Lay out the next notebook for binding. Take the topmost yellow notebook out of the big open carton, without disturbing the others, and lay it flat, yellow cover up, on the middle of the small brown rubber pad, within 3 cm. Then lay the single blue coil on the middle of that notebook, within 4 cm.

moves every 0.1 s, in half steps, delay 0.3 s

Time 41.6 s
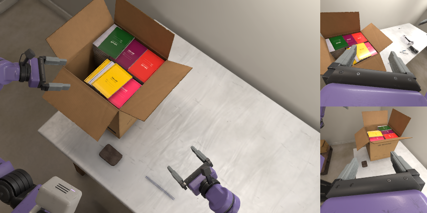C564 R544796345446539575574481564094e567802225 L441788416590538522524499403094e345825365

hold
L506504502506502504500
L514510507517504511500
L529520514533506520500
L545530520548510531500
L557538527558514537500
L564544531562518543500
L570548534562520545500
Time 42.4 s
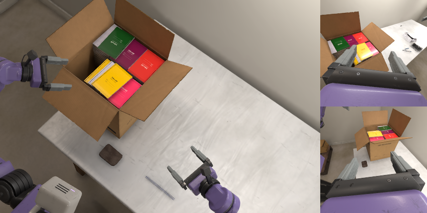C564 R544796345446539575574481564094e567802225 L443790417589540523522508403094e345824366

L576552534560520547500
L582554536560522547500
L588558539558524549500
L592560541556526549500
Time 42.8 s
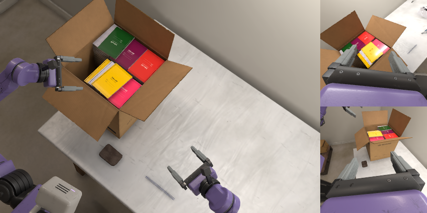C564 R544796345446539575574481564094e567802225 L455798423580551532504548412094e351815372

L594562543551526551500
L586556539546526546500
L574548534538522542500
L557536525528518532500
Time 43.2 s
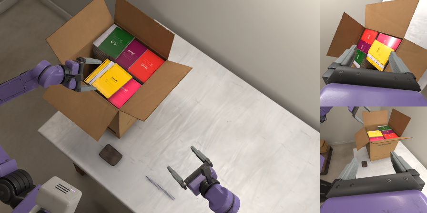C564 R544796345446539575574481564094e567802225 L469807429569560540476571434094e361806379

L539526518521514523500
L523514511513508515500
hold
hold
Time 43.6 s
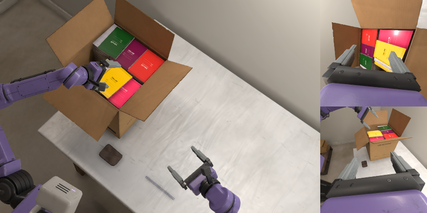C564 R544796345446539575574481564094e567802225 L482815434560566545452575454094e372799383

L500500500
hold
hold
L506510492
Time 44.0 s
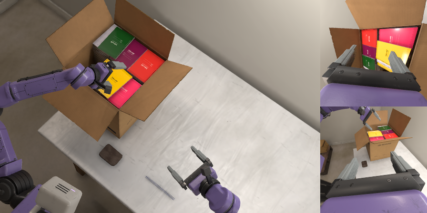C564 R544796345446539575574481564094e567802225 L484816435558567546447574459094e374798384

L515522485
L527538473
L534546468
L536548466
L532548468
L519546479
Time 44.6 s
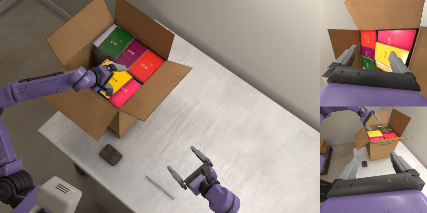C564 R544796345446539574574481564094e567802225 L486820432558567546447574459094e375798385

L509542490
L496532502
L487518509
L479508515
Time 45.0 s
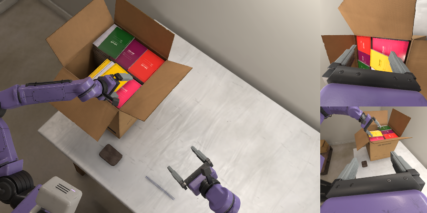C564 R544796345446539575574481564094e567802225 L491828428558567546447574459094e377799386

L471502519
L463500520
L457500524
L455500528
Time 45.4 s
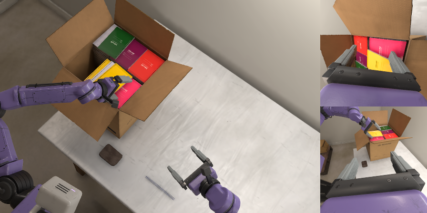C564 R544796345446539574574481564094e567802225 L489832429558567546447574459094e375801385

L456500532
L460500534
L462500538
L466500540
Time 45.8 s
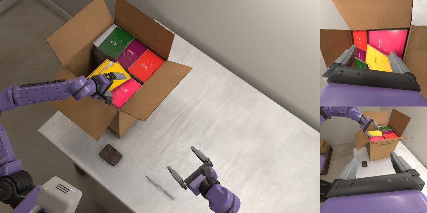C564 R544796345446539574574481564094e567802225 L482832433558567546447574459094e370803384

L468500540
L474500537
L480500529
L489500517
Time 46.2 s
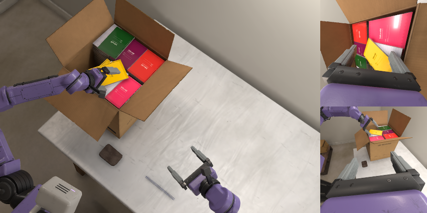C564 R544796345446539575574481564094e567802225 L477832439558567546447574459094e367805383

L496498508
L498486500
L494472502502502498500
L475466515510508495500
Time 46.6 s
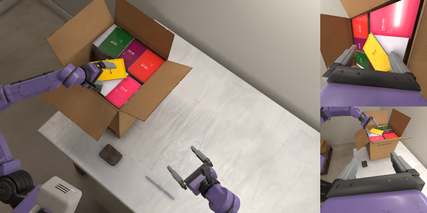C564 R544796345446539574574481564094e567802225 L473832444558567546447574459094e367806382

L454470536520516491500
L435482553527524487500
L427490562531528486500
L431498560529526487500
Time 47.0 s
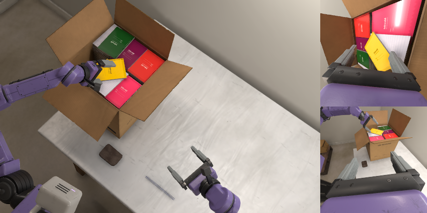C564 R544796345446539575574481564094e567802225 L472828445559566546447575460094e366806382

L439500553525522489500
L456500540520518491500
L468498528514512493500
L481498517
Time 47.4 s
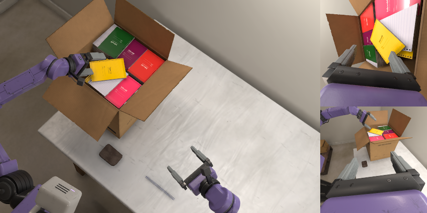C564 R544796345446539574574481564094e567802225 L460826455572552546449584483094e357814377

L490498507504504498500
hold
hold
hold
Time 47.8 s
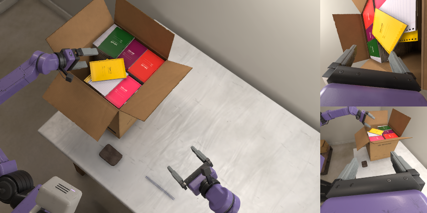C564 R544796345446539575574481564094e567802225 L455826460577546545452587493094e355816376

hold
L500522498496500496500
L502542498492502492500
L516556507493502488500
L533548518497502486500
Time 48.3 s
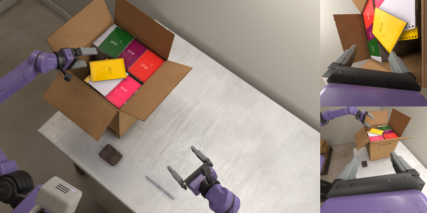C564 R544796345446539575574481564094e567802225 L455826460577546545452587494094e355816376

L545534524501502488500
L543518522503500488500
L527494513503500490500
L510474507502500492500
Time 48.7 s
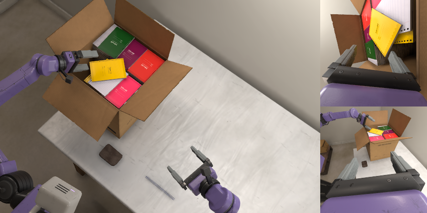C564 R544796345446539575574481564094e567802225 L458834461580542542458590491094e357817378

L500472500
hold
hold
L500498500500500500460
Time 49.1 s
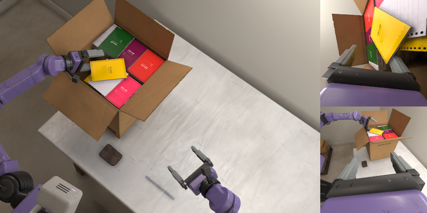C564 R544796345446539574574481564094e567802225 L462833464583537542462592492094e359816379

L500500500500500500460
L500498500500500500460
L500500500500500500460
L500500500500500500460
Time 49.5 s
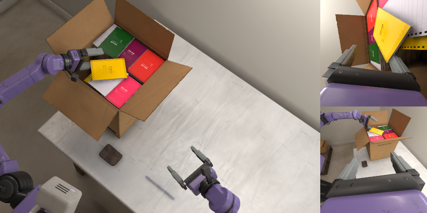C564 R544796345446539574574481564094e567802225 L462832463583537542463593493090e359816379

L500500500500500500480
hold
L500502500500500500500
L500500500
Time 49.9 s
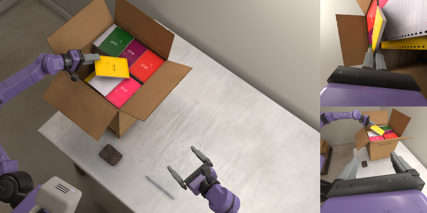C564 R544796345446539575574481564094e567802225 L462831464583536542463593493007e359816379

L498492500500500502500
L496482500500500504500
L490462497500500506500
L482444495500500506500
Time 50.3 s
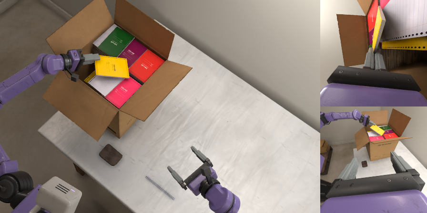C564 R544796345446539575574481564094e567802225 L462831464583536543464593492006e359816379

L472438493
L468444492500500504500
L476462495
hold
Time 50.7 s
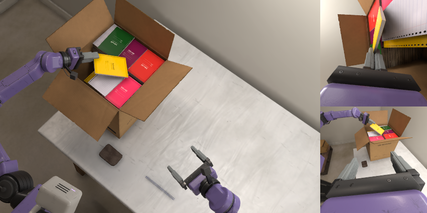C564 R544796345446539574574481564094e567802225 L460825463582538542461592492006e358814379

L496494500
hold
hold
hold
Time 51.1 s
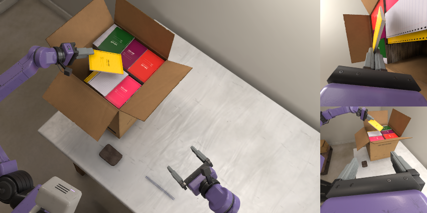C564 R544796345446539574574481564094e567802225 L457819462581540542460591492006e357814378

L511490483
L522482461500498498500
L538466430500496500500
L545454404500494500500
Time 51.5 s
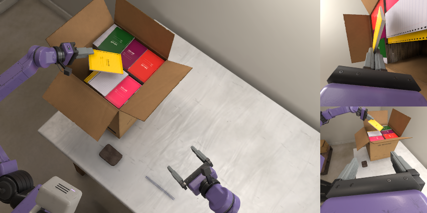C564 R544796345446539574574481564094e567802225 L457819462581540542460591492006e357814378

L548444388498492500500
L550442382498492500500
L552444383498492500500
L556448385498490502500
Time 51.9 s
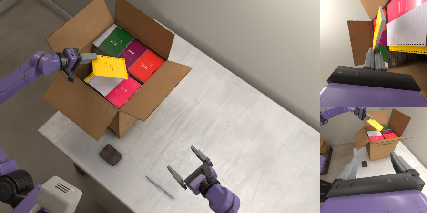C564 R544796345446539574574481564094e567802225 L463813449580540545460591491006e355814376

L558452385498488502500
L562454385500488502500e531460518
L566458385500488500500e541450520
L570462387500486500500
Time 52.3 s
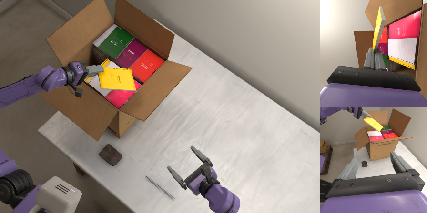C564 R544796345446539574574481564094e567802225 L472804430577541549460591488006e356811376

L574470388498484500500
L576476390498484502500
L580486390498484502500
L582494392500482500500
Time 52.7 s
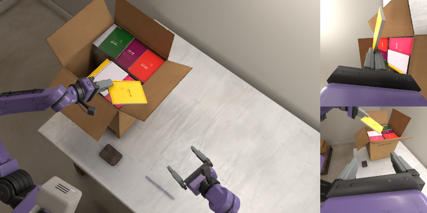C564 R544796345446539574574481564094e567802225 L481798413573541554460590485006e361804378

L584508394500480500500
L585520398500478500500
L583538404500476500500
L579556412500474500500
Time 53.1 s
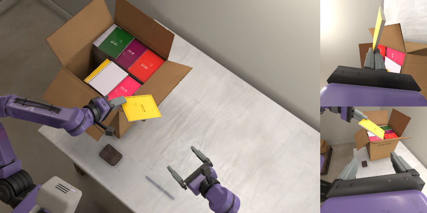C564 R544796345446539574574481564094e567802225 L496796393566542562461590479006e379785379

L568578421500472500500
L556598433500472500500
L535614446500472500500e634484463
L516626459502474500500e622502468
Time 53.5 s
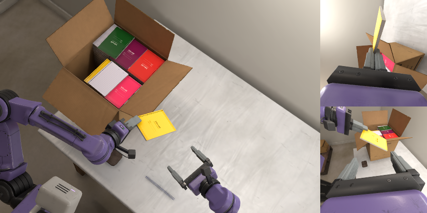C564 R544796345446539574574481564094e567802225 L508802379557543570464590474006e397773376

L497632472502476500500
L481636481502478500500
L465634488500478500500
L452632494500480500500
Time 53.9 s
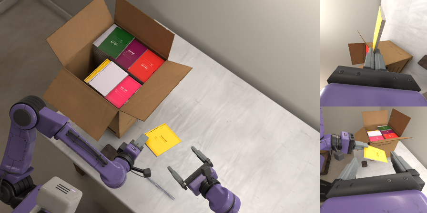C564 R544796345446539575574481564094e567802225 L514821370545542579469590470006e419769369

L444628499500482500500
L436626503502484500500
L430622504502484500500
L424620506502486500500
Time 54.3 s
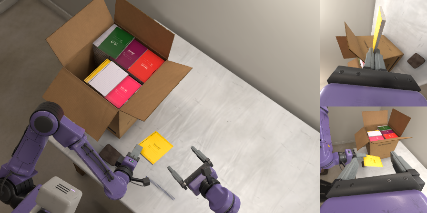C564 R544796345446539574574481564094e567802225 L508843368535542584473590467006e433772365

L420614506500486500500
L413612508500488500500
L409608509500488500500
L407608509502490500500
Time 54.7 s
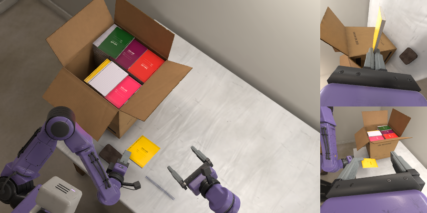C564 R544796345446539575574481564094e567802225 L495866369527540588476591465006e445782365

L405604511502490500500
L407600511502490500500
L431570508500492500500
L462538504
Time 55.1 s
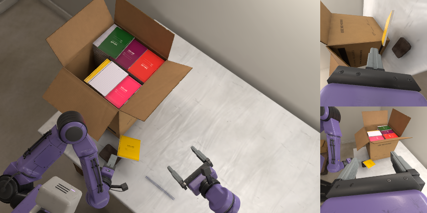C564 R544796345446539574574481564094e567802225 L480884371521539589479591465000e453792365

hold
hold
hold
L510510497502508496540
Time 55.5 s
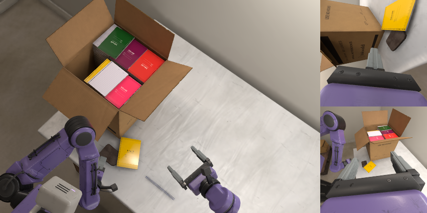C564 R544796345446539574574481564094e567802225 L472893372519539590480591464000e456800366

L522522493506516492540
L535538490509526486540e540544468
L545546486511532483534e542558468
L551552483511538481500e535574476
L551556483513540481500e531578480
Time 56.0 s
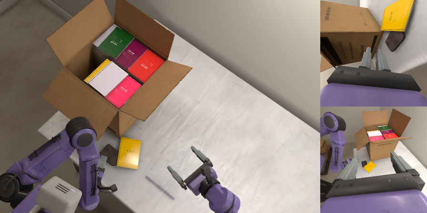C564 R544796345446539574574481564094e567802225 L473895372522538590480592466033e458801365

L547556486513538483500e523584481
L538556492513534485500e519580481
Re500500500 L530550498511528489500e509568488
L522544503509522490500e502558496
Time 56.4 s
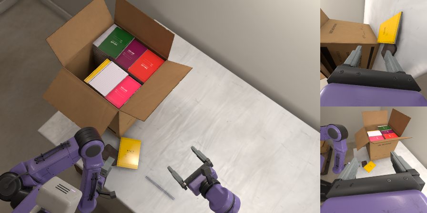C564 R544796345446539575574481564094e567802225 L481903370542529586484596476067e464812360

L514532507e494542508
L508522508e489530513
L504512506e487518517
L502508504500500500500e487512519
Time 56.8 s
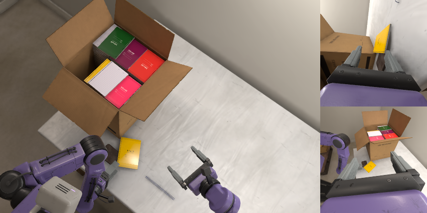C564 R544796345446539575574481564094e567802225 L487912369560518578489598486067e466826358

L500504502e491506514
Le496502508
hold
hold
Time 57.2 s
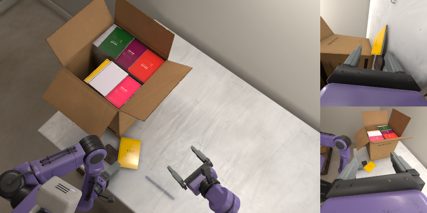C564 R544796345446539575574481564094e567802225 L487914370561517578489598486067e465828360

L504500506e491500514
L509502514e483506523
L515502525e472504539
L520502531
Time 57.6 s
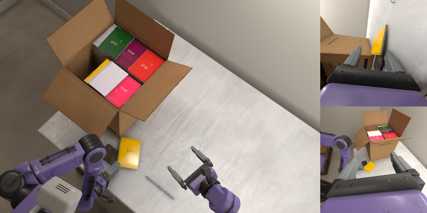C564 R544796345446539575574481564094e567802225 L488915370561517578489598486067e464829361

L524502535
L524502535
L521500529
L515500521
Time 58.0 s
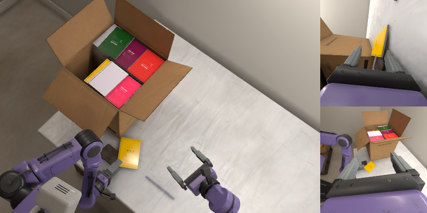C564 R544796344446539575574480564094e567802225 L490915374561517578489598486067e460829367

L511500517
L505498510
L504498506500500500460
L502498502500500500460
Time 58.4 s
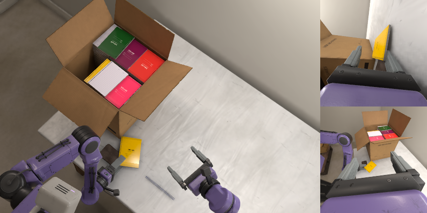C564 R544796345446539575574481564094e567802225 L493915378561518578489598486067e458828369

L500500500500500500460
L500500500500500500473
hold
hold
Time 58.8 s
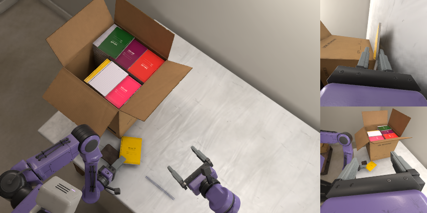C564 R544796345446539575574481564094e567802225 L494914379561518578489598486013e458828370

L498498496
L497494490
L495488480
L492484470
L490484465
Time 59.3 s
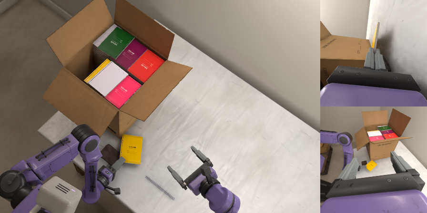C564 R544796345446539574574481564094e567802225 L494914379561518578489598486006e458828370

L488486467e513496485
L489490477e506500492
Le500502500
hold
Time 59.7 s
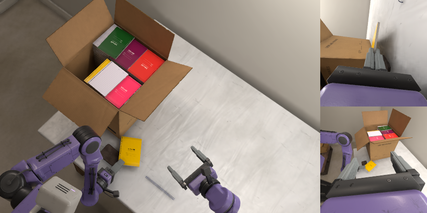C564 R544796345446539574574481564094e567802225 L492912374561518577489598486006e460826367

hold
hold
L488500493
L473500487e502508496
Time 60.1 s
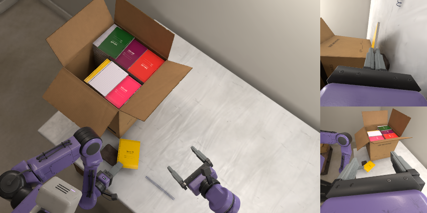C564 R544796345446539575574481564094e567802225 L491911372561518578489598486006e460826367

L451502481e504514492
L433506483e509518486
L420508492500498500500
L418510502
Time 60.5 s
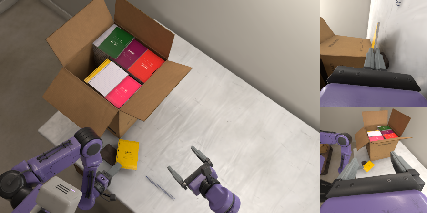C564 R544796345446539575574481564094e567802225 L488911370561518577489598486006e460827366

L425514510
L439518513
L461520512
L480522509
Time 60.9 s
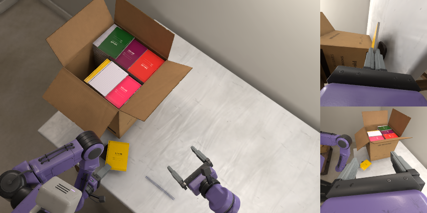C564 R544796345446539574574481564094e567802225 L475913370560518578489598485006e462830363

hold
L498510504500498502516
L500500502
L502498504500500500521
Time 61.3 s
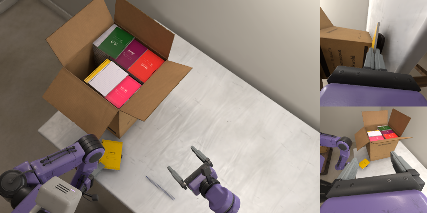C564 R544796345446539574574481564094e567802225 L470916371560518578489598486006e462834362

L504500504
L504506504500500500506
L500508500
L494504496
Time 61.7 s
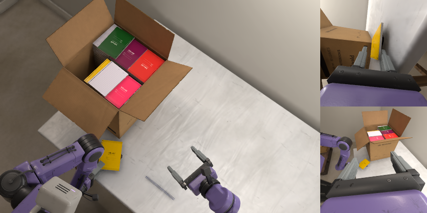C564 R544796345446539575574481564094e567802225 L470916372560518578489598485038e462834363

L485500487
L473498481496500502500
L461498480492500506500
L453498486487500509500
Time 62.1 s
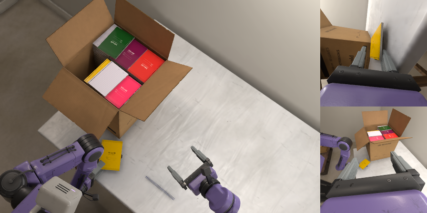C564 R544796345446539574574481564094e567802225 L469917372559518578489598485044e462835363

L444490501483500513500
L441482513481500513500
L455482516485500511500
L476490509492500506500
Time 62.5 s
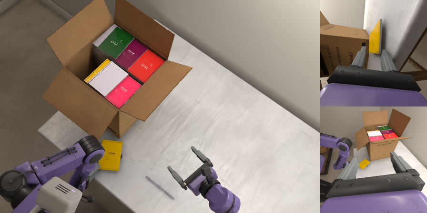C564 R544796345446539575574481564094e567802225 L463917369559524577485597481044e463835362

hold
hold
hold
hold
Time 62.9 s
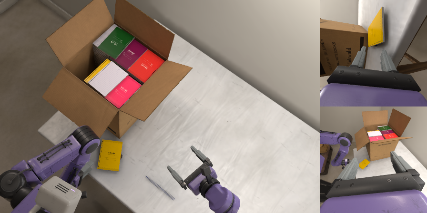C564 R544796345446539574574481564094e567802225 L457915371557533575480594473044e458830369

R498522502 L490498505
R496548504500500500493 L477496513498502500500
R494588504498500500500 L463492524498506502500
R494614506496500498493 L452490534498508502500
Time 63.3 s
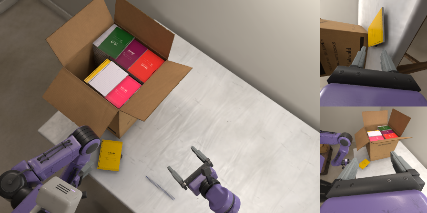C564 R544796345446539575574480564094e567802225 L456915371557533575480594474044e458830369

R492634506492498496500 L446490539498508502500
R492640508488496493488 L442492541498508502500
R492638506481494489500 L442492543498508502500
R492634504473494485489 L444494543498508502500
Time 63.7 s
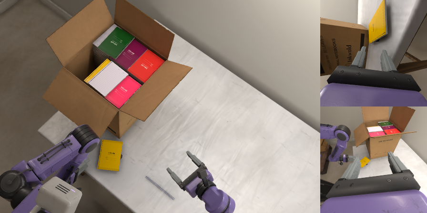C564 R543813346446541574574481565080e568807223 L450913376560535572478594473044e457829370

R492624502465492480500 L444494543498508502500e485510513
R492618500461492478492 L446496543498508502500e477510521
R494620500461492478500 L450496541500508502500e477508523
R494630500465492478494 L456496536500506502500e471504527
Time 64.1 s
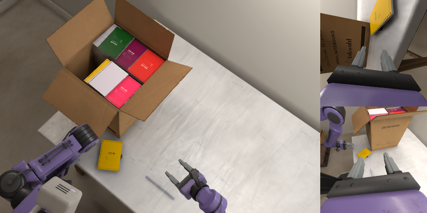C564 R542833346447551567571484569057e569809225 L441912382562536569476593473044e456830371

R494638502471492482500 L464498528500506502500e477504521
R496642502475494485497 L473498521
R494642502481496489500
R494642502483498489500 L494498506
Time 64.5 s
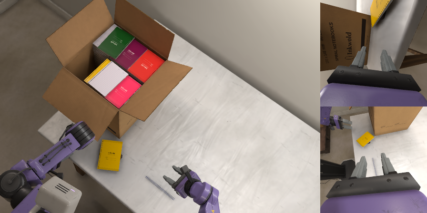C564 R541856347451572550565492575043e571804236 L433912389565537566474593474044e451831376

R494642502486498491500
R494640502488498491500
R494638504488498493500e503534566
R492632506490498493500e498536570
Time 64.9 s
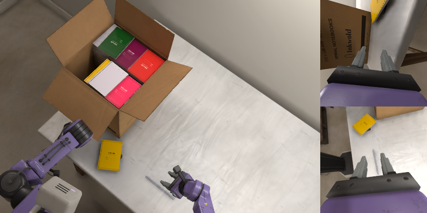C564 R540877347454579541563496577040e572806244 L431911391566538565473593474044e450832376

R492618506492498494500e497536562
R492600506494500496500e495534552
R494572506496500496500
R494550504
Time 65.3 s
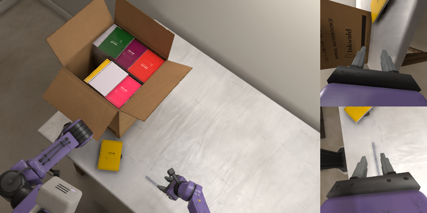C564 R538902348457583534562499579040e572813258 L431911391566538565473593474044e450832376

R496528504
hold
R500502502500500500500
hold
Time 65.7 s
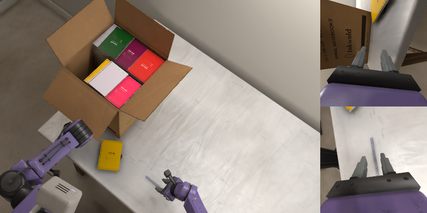C564 R537913349458585533562500579040e572817263 L431911391566537565473593474044e450832376

hold
hold
R496512504
R489526509500500500497
R483540511
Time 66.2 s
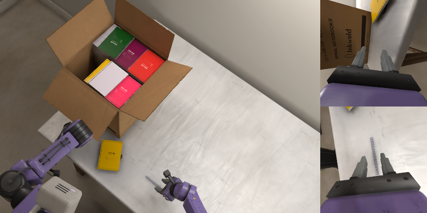C564 R537913349458585533562500579040e572817264 L431911391566537565473593474044e450832376

R483546513500500500496
R489542509
R494536506
R498522502
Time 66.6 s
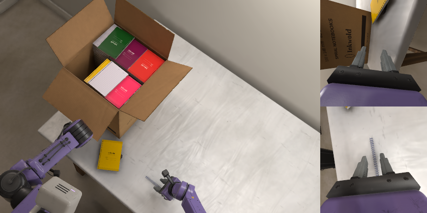C564 R535918350458585532561500579035e571820267 L431911391566538565473593474044e450832376

hold
hold
R500500500
R500500500500498500465
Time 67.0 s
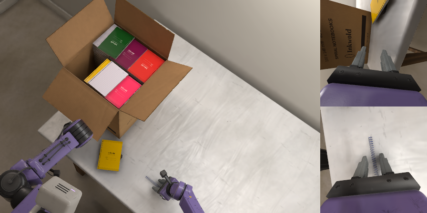C564 R534923351458585533561500579035e570824269 L431911391566537565473593474044e450832376

hold
hold
hold
R500494500
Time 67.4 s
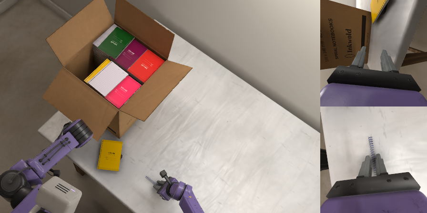C564 R534923351458585532561500579011e570824269 L431911391566537565473593474044e450832376

R500486500
R500470500
R500454498
R500446498
R500448500
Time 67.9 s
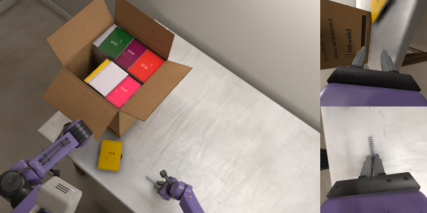C564 R534922351458585532561500579011e571823269 L431911391566537565473593474044e450832376

R498462500
R498478500
hold
hold
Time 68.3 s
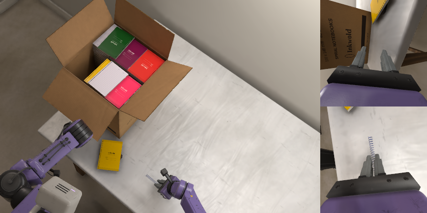C564 R535914351458585532561500579011e571819267 L431911391566537565473593474044e450832376

hold
hold
Re502510494
Re505524486
Re509542476
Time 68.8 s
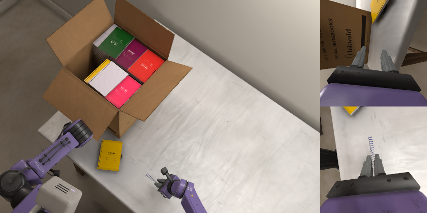C564 R534912351458585532561500579011e571817266 L431911391566537565473593474044e450832376

R500500500e508552470 Le502502498
R500500500500502500500e505552472
R494498504496506496500e503528486
R486496509492512492500
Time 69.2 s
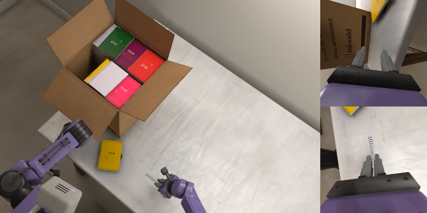C564 R534912351458585532561500579011e572822263 L431911391566537565473593474044e450832376

R467492518489518485500
R453490524485526481500
R440488531483532481500
R430486534483536481500
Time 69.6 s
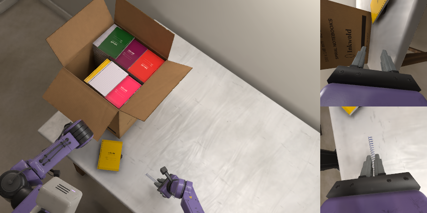C564 R534911352460586532563500578011e572826261 L431911391566537565473593474044e451832376

R420486540485540485500
R412486545487540489500
R405490551490542493500
R401492555496544498500e441502589
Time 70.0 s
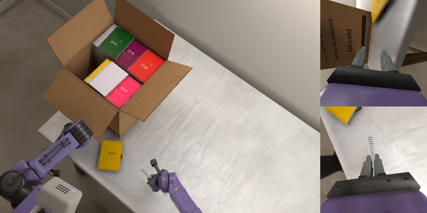C564 R523909357476593528576500565011e567818277 L431911391566537565473593474044e451832376

R397496557502544500500
R397500559506544502500
R401504559512544503500
R407506559516542505500
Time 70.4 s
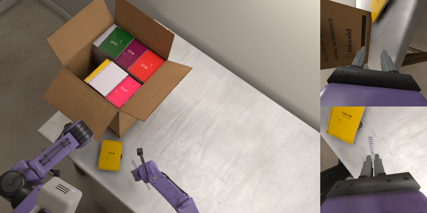C564 R508908366486595528590500544011e558816292 L431911391566538565473593474044e451832376

R415510560520540505500
R423512560522538505500
R433518557522538503500
R441520553522536501500
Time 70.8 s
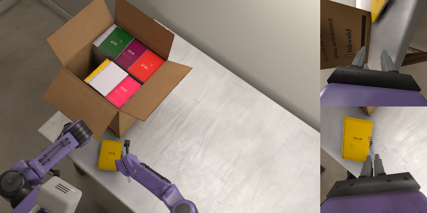C564 R492909376493593536598500521011e547820303 L431911391566538565473593474044e450832376

R454520546520530501500
R466518536518524501500
R481524521512516501500
R493530510
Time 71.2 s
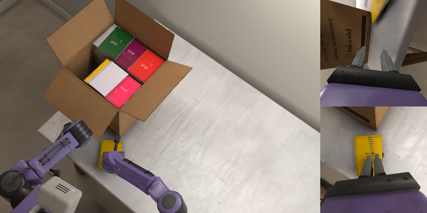C564 R481911385500588547600500500011e536826311 L431911391566538565473593474044e450832376

R500530502
R502522500 L500500500
R500514500
R500506500500500500519
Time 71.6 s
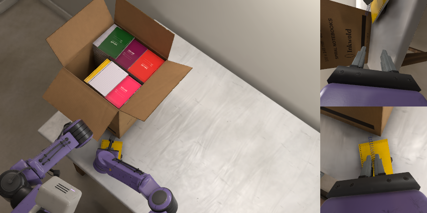C564 R477915389504585553600500491011e532829312 L431911391566537565473593474044e450832376

hold
hold
hold
hold
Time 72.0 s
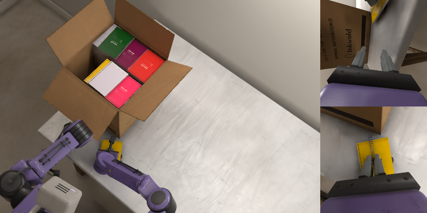C564 R477918389504585553600500491030e531831313 L431911391566537565473593474044e450832376

hold
R500486498
R502472496500498500505
R509452486498494500500
R517440473496490500500
R530434456494484500500
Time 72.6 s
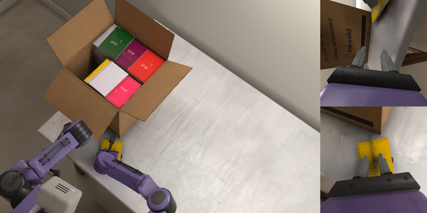C564 R477916389504585553600500491035e532830312 L431911391566537565473593474044e450832376

R539440440492480500500
R543446434492476500500
R541454436492476500500
R537462444494480500500
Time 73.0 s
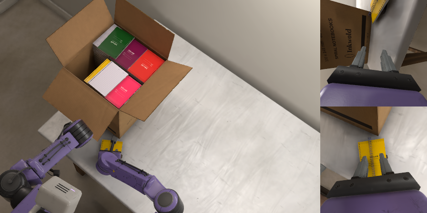C564 R480907384501586551600500497035e537824310 L431911391566537565473593474044e450832376

R528470455494484500500
R518482471
hold
R502498494498498500500
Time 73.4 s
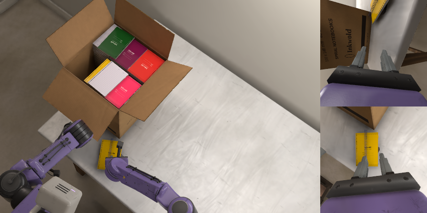C564 R487900374495587548600500510035e548816302 L431911391566537565473593474044e450832376

hold
hold
hold
hold
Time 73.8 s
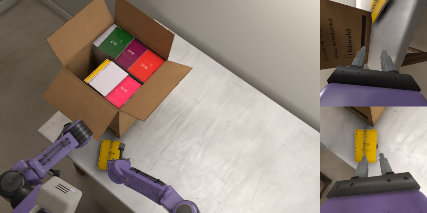C564 R488898371494588547599500513035e551813299 L431911391566537565473593474044e450832376

hold
hold
hold
hold
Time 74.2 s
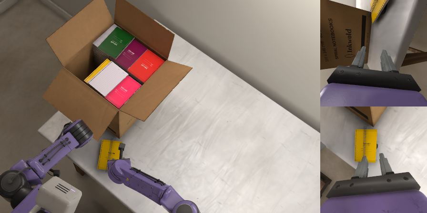C564 R489898371494588547599500513035e551813299 L431911391566537565473593474044e450832376

hold
hold
hold
hold
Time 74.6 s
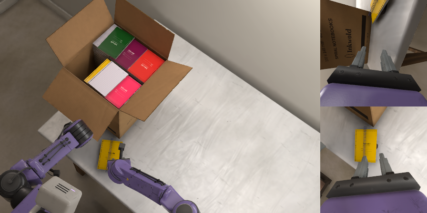C564 R489898371494588547599500513035e551813299 L431911391566537565473593474044e450832376

done
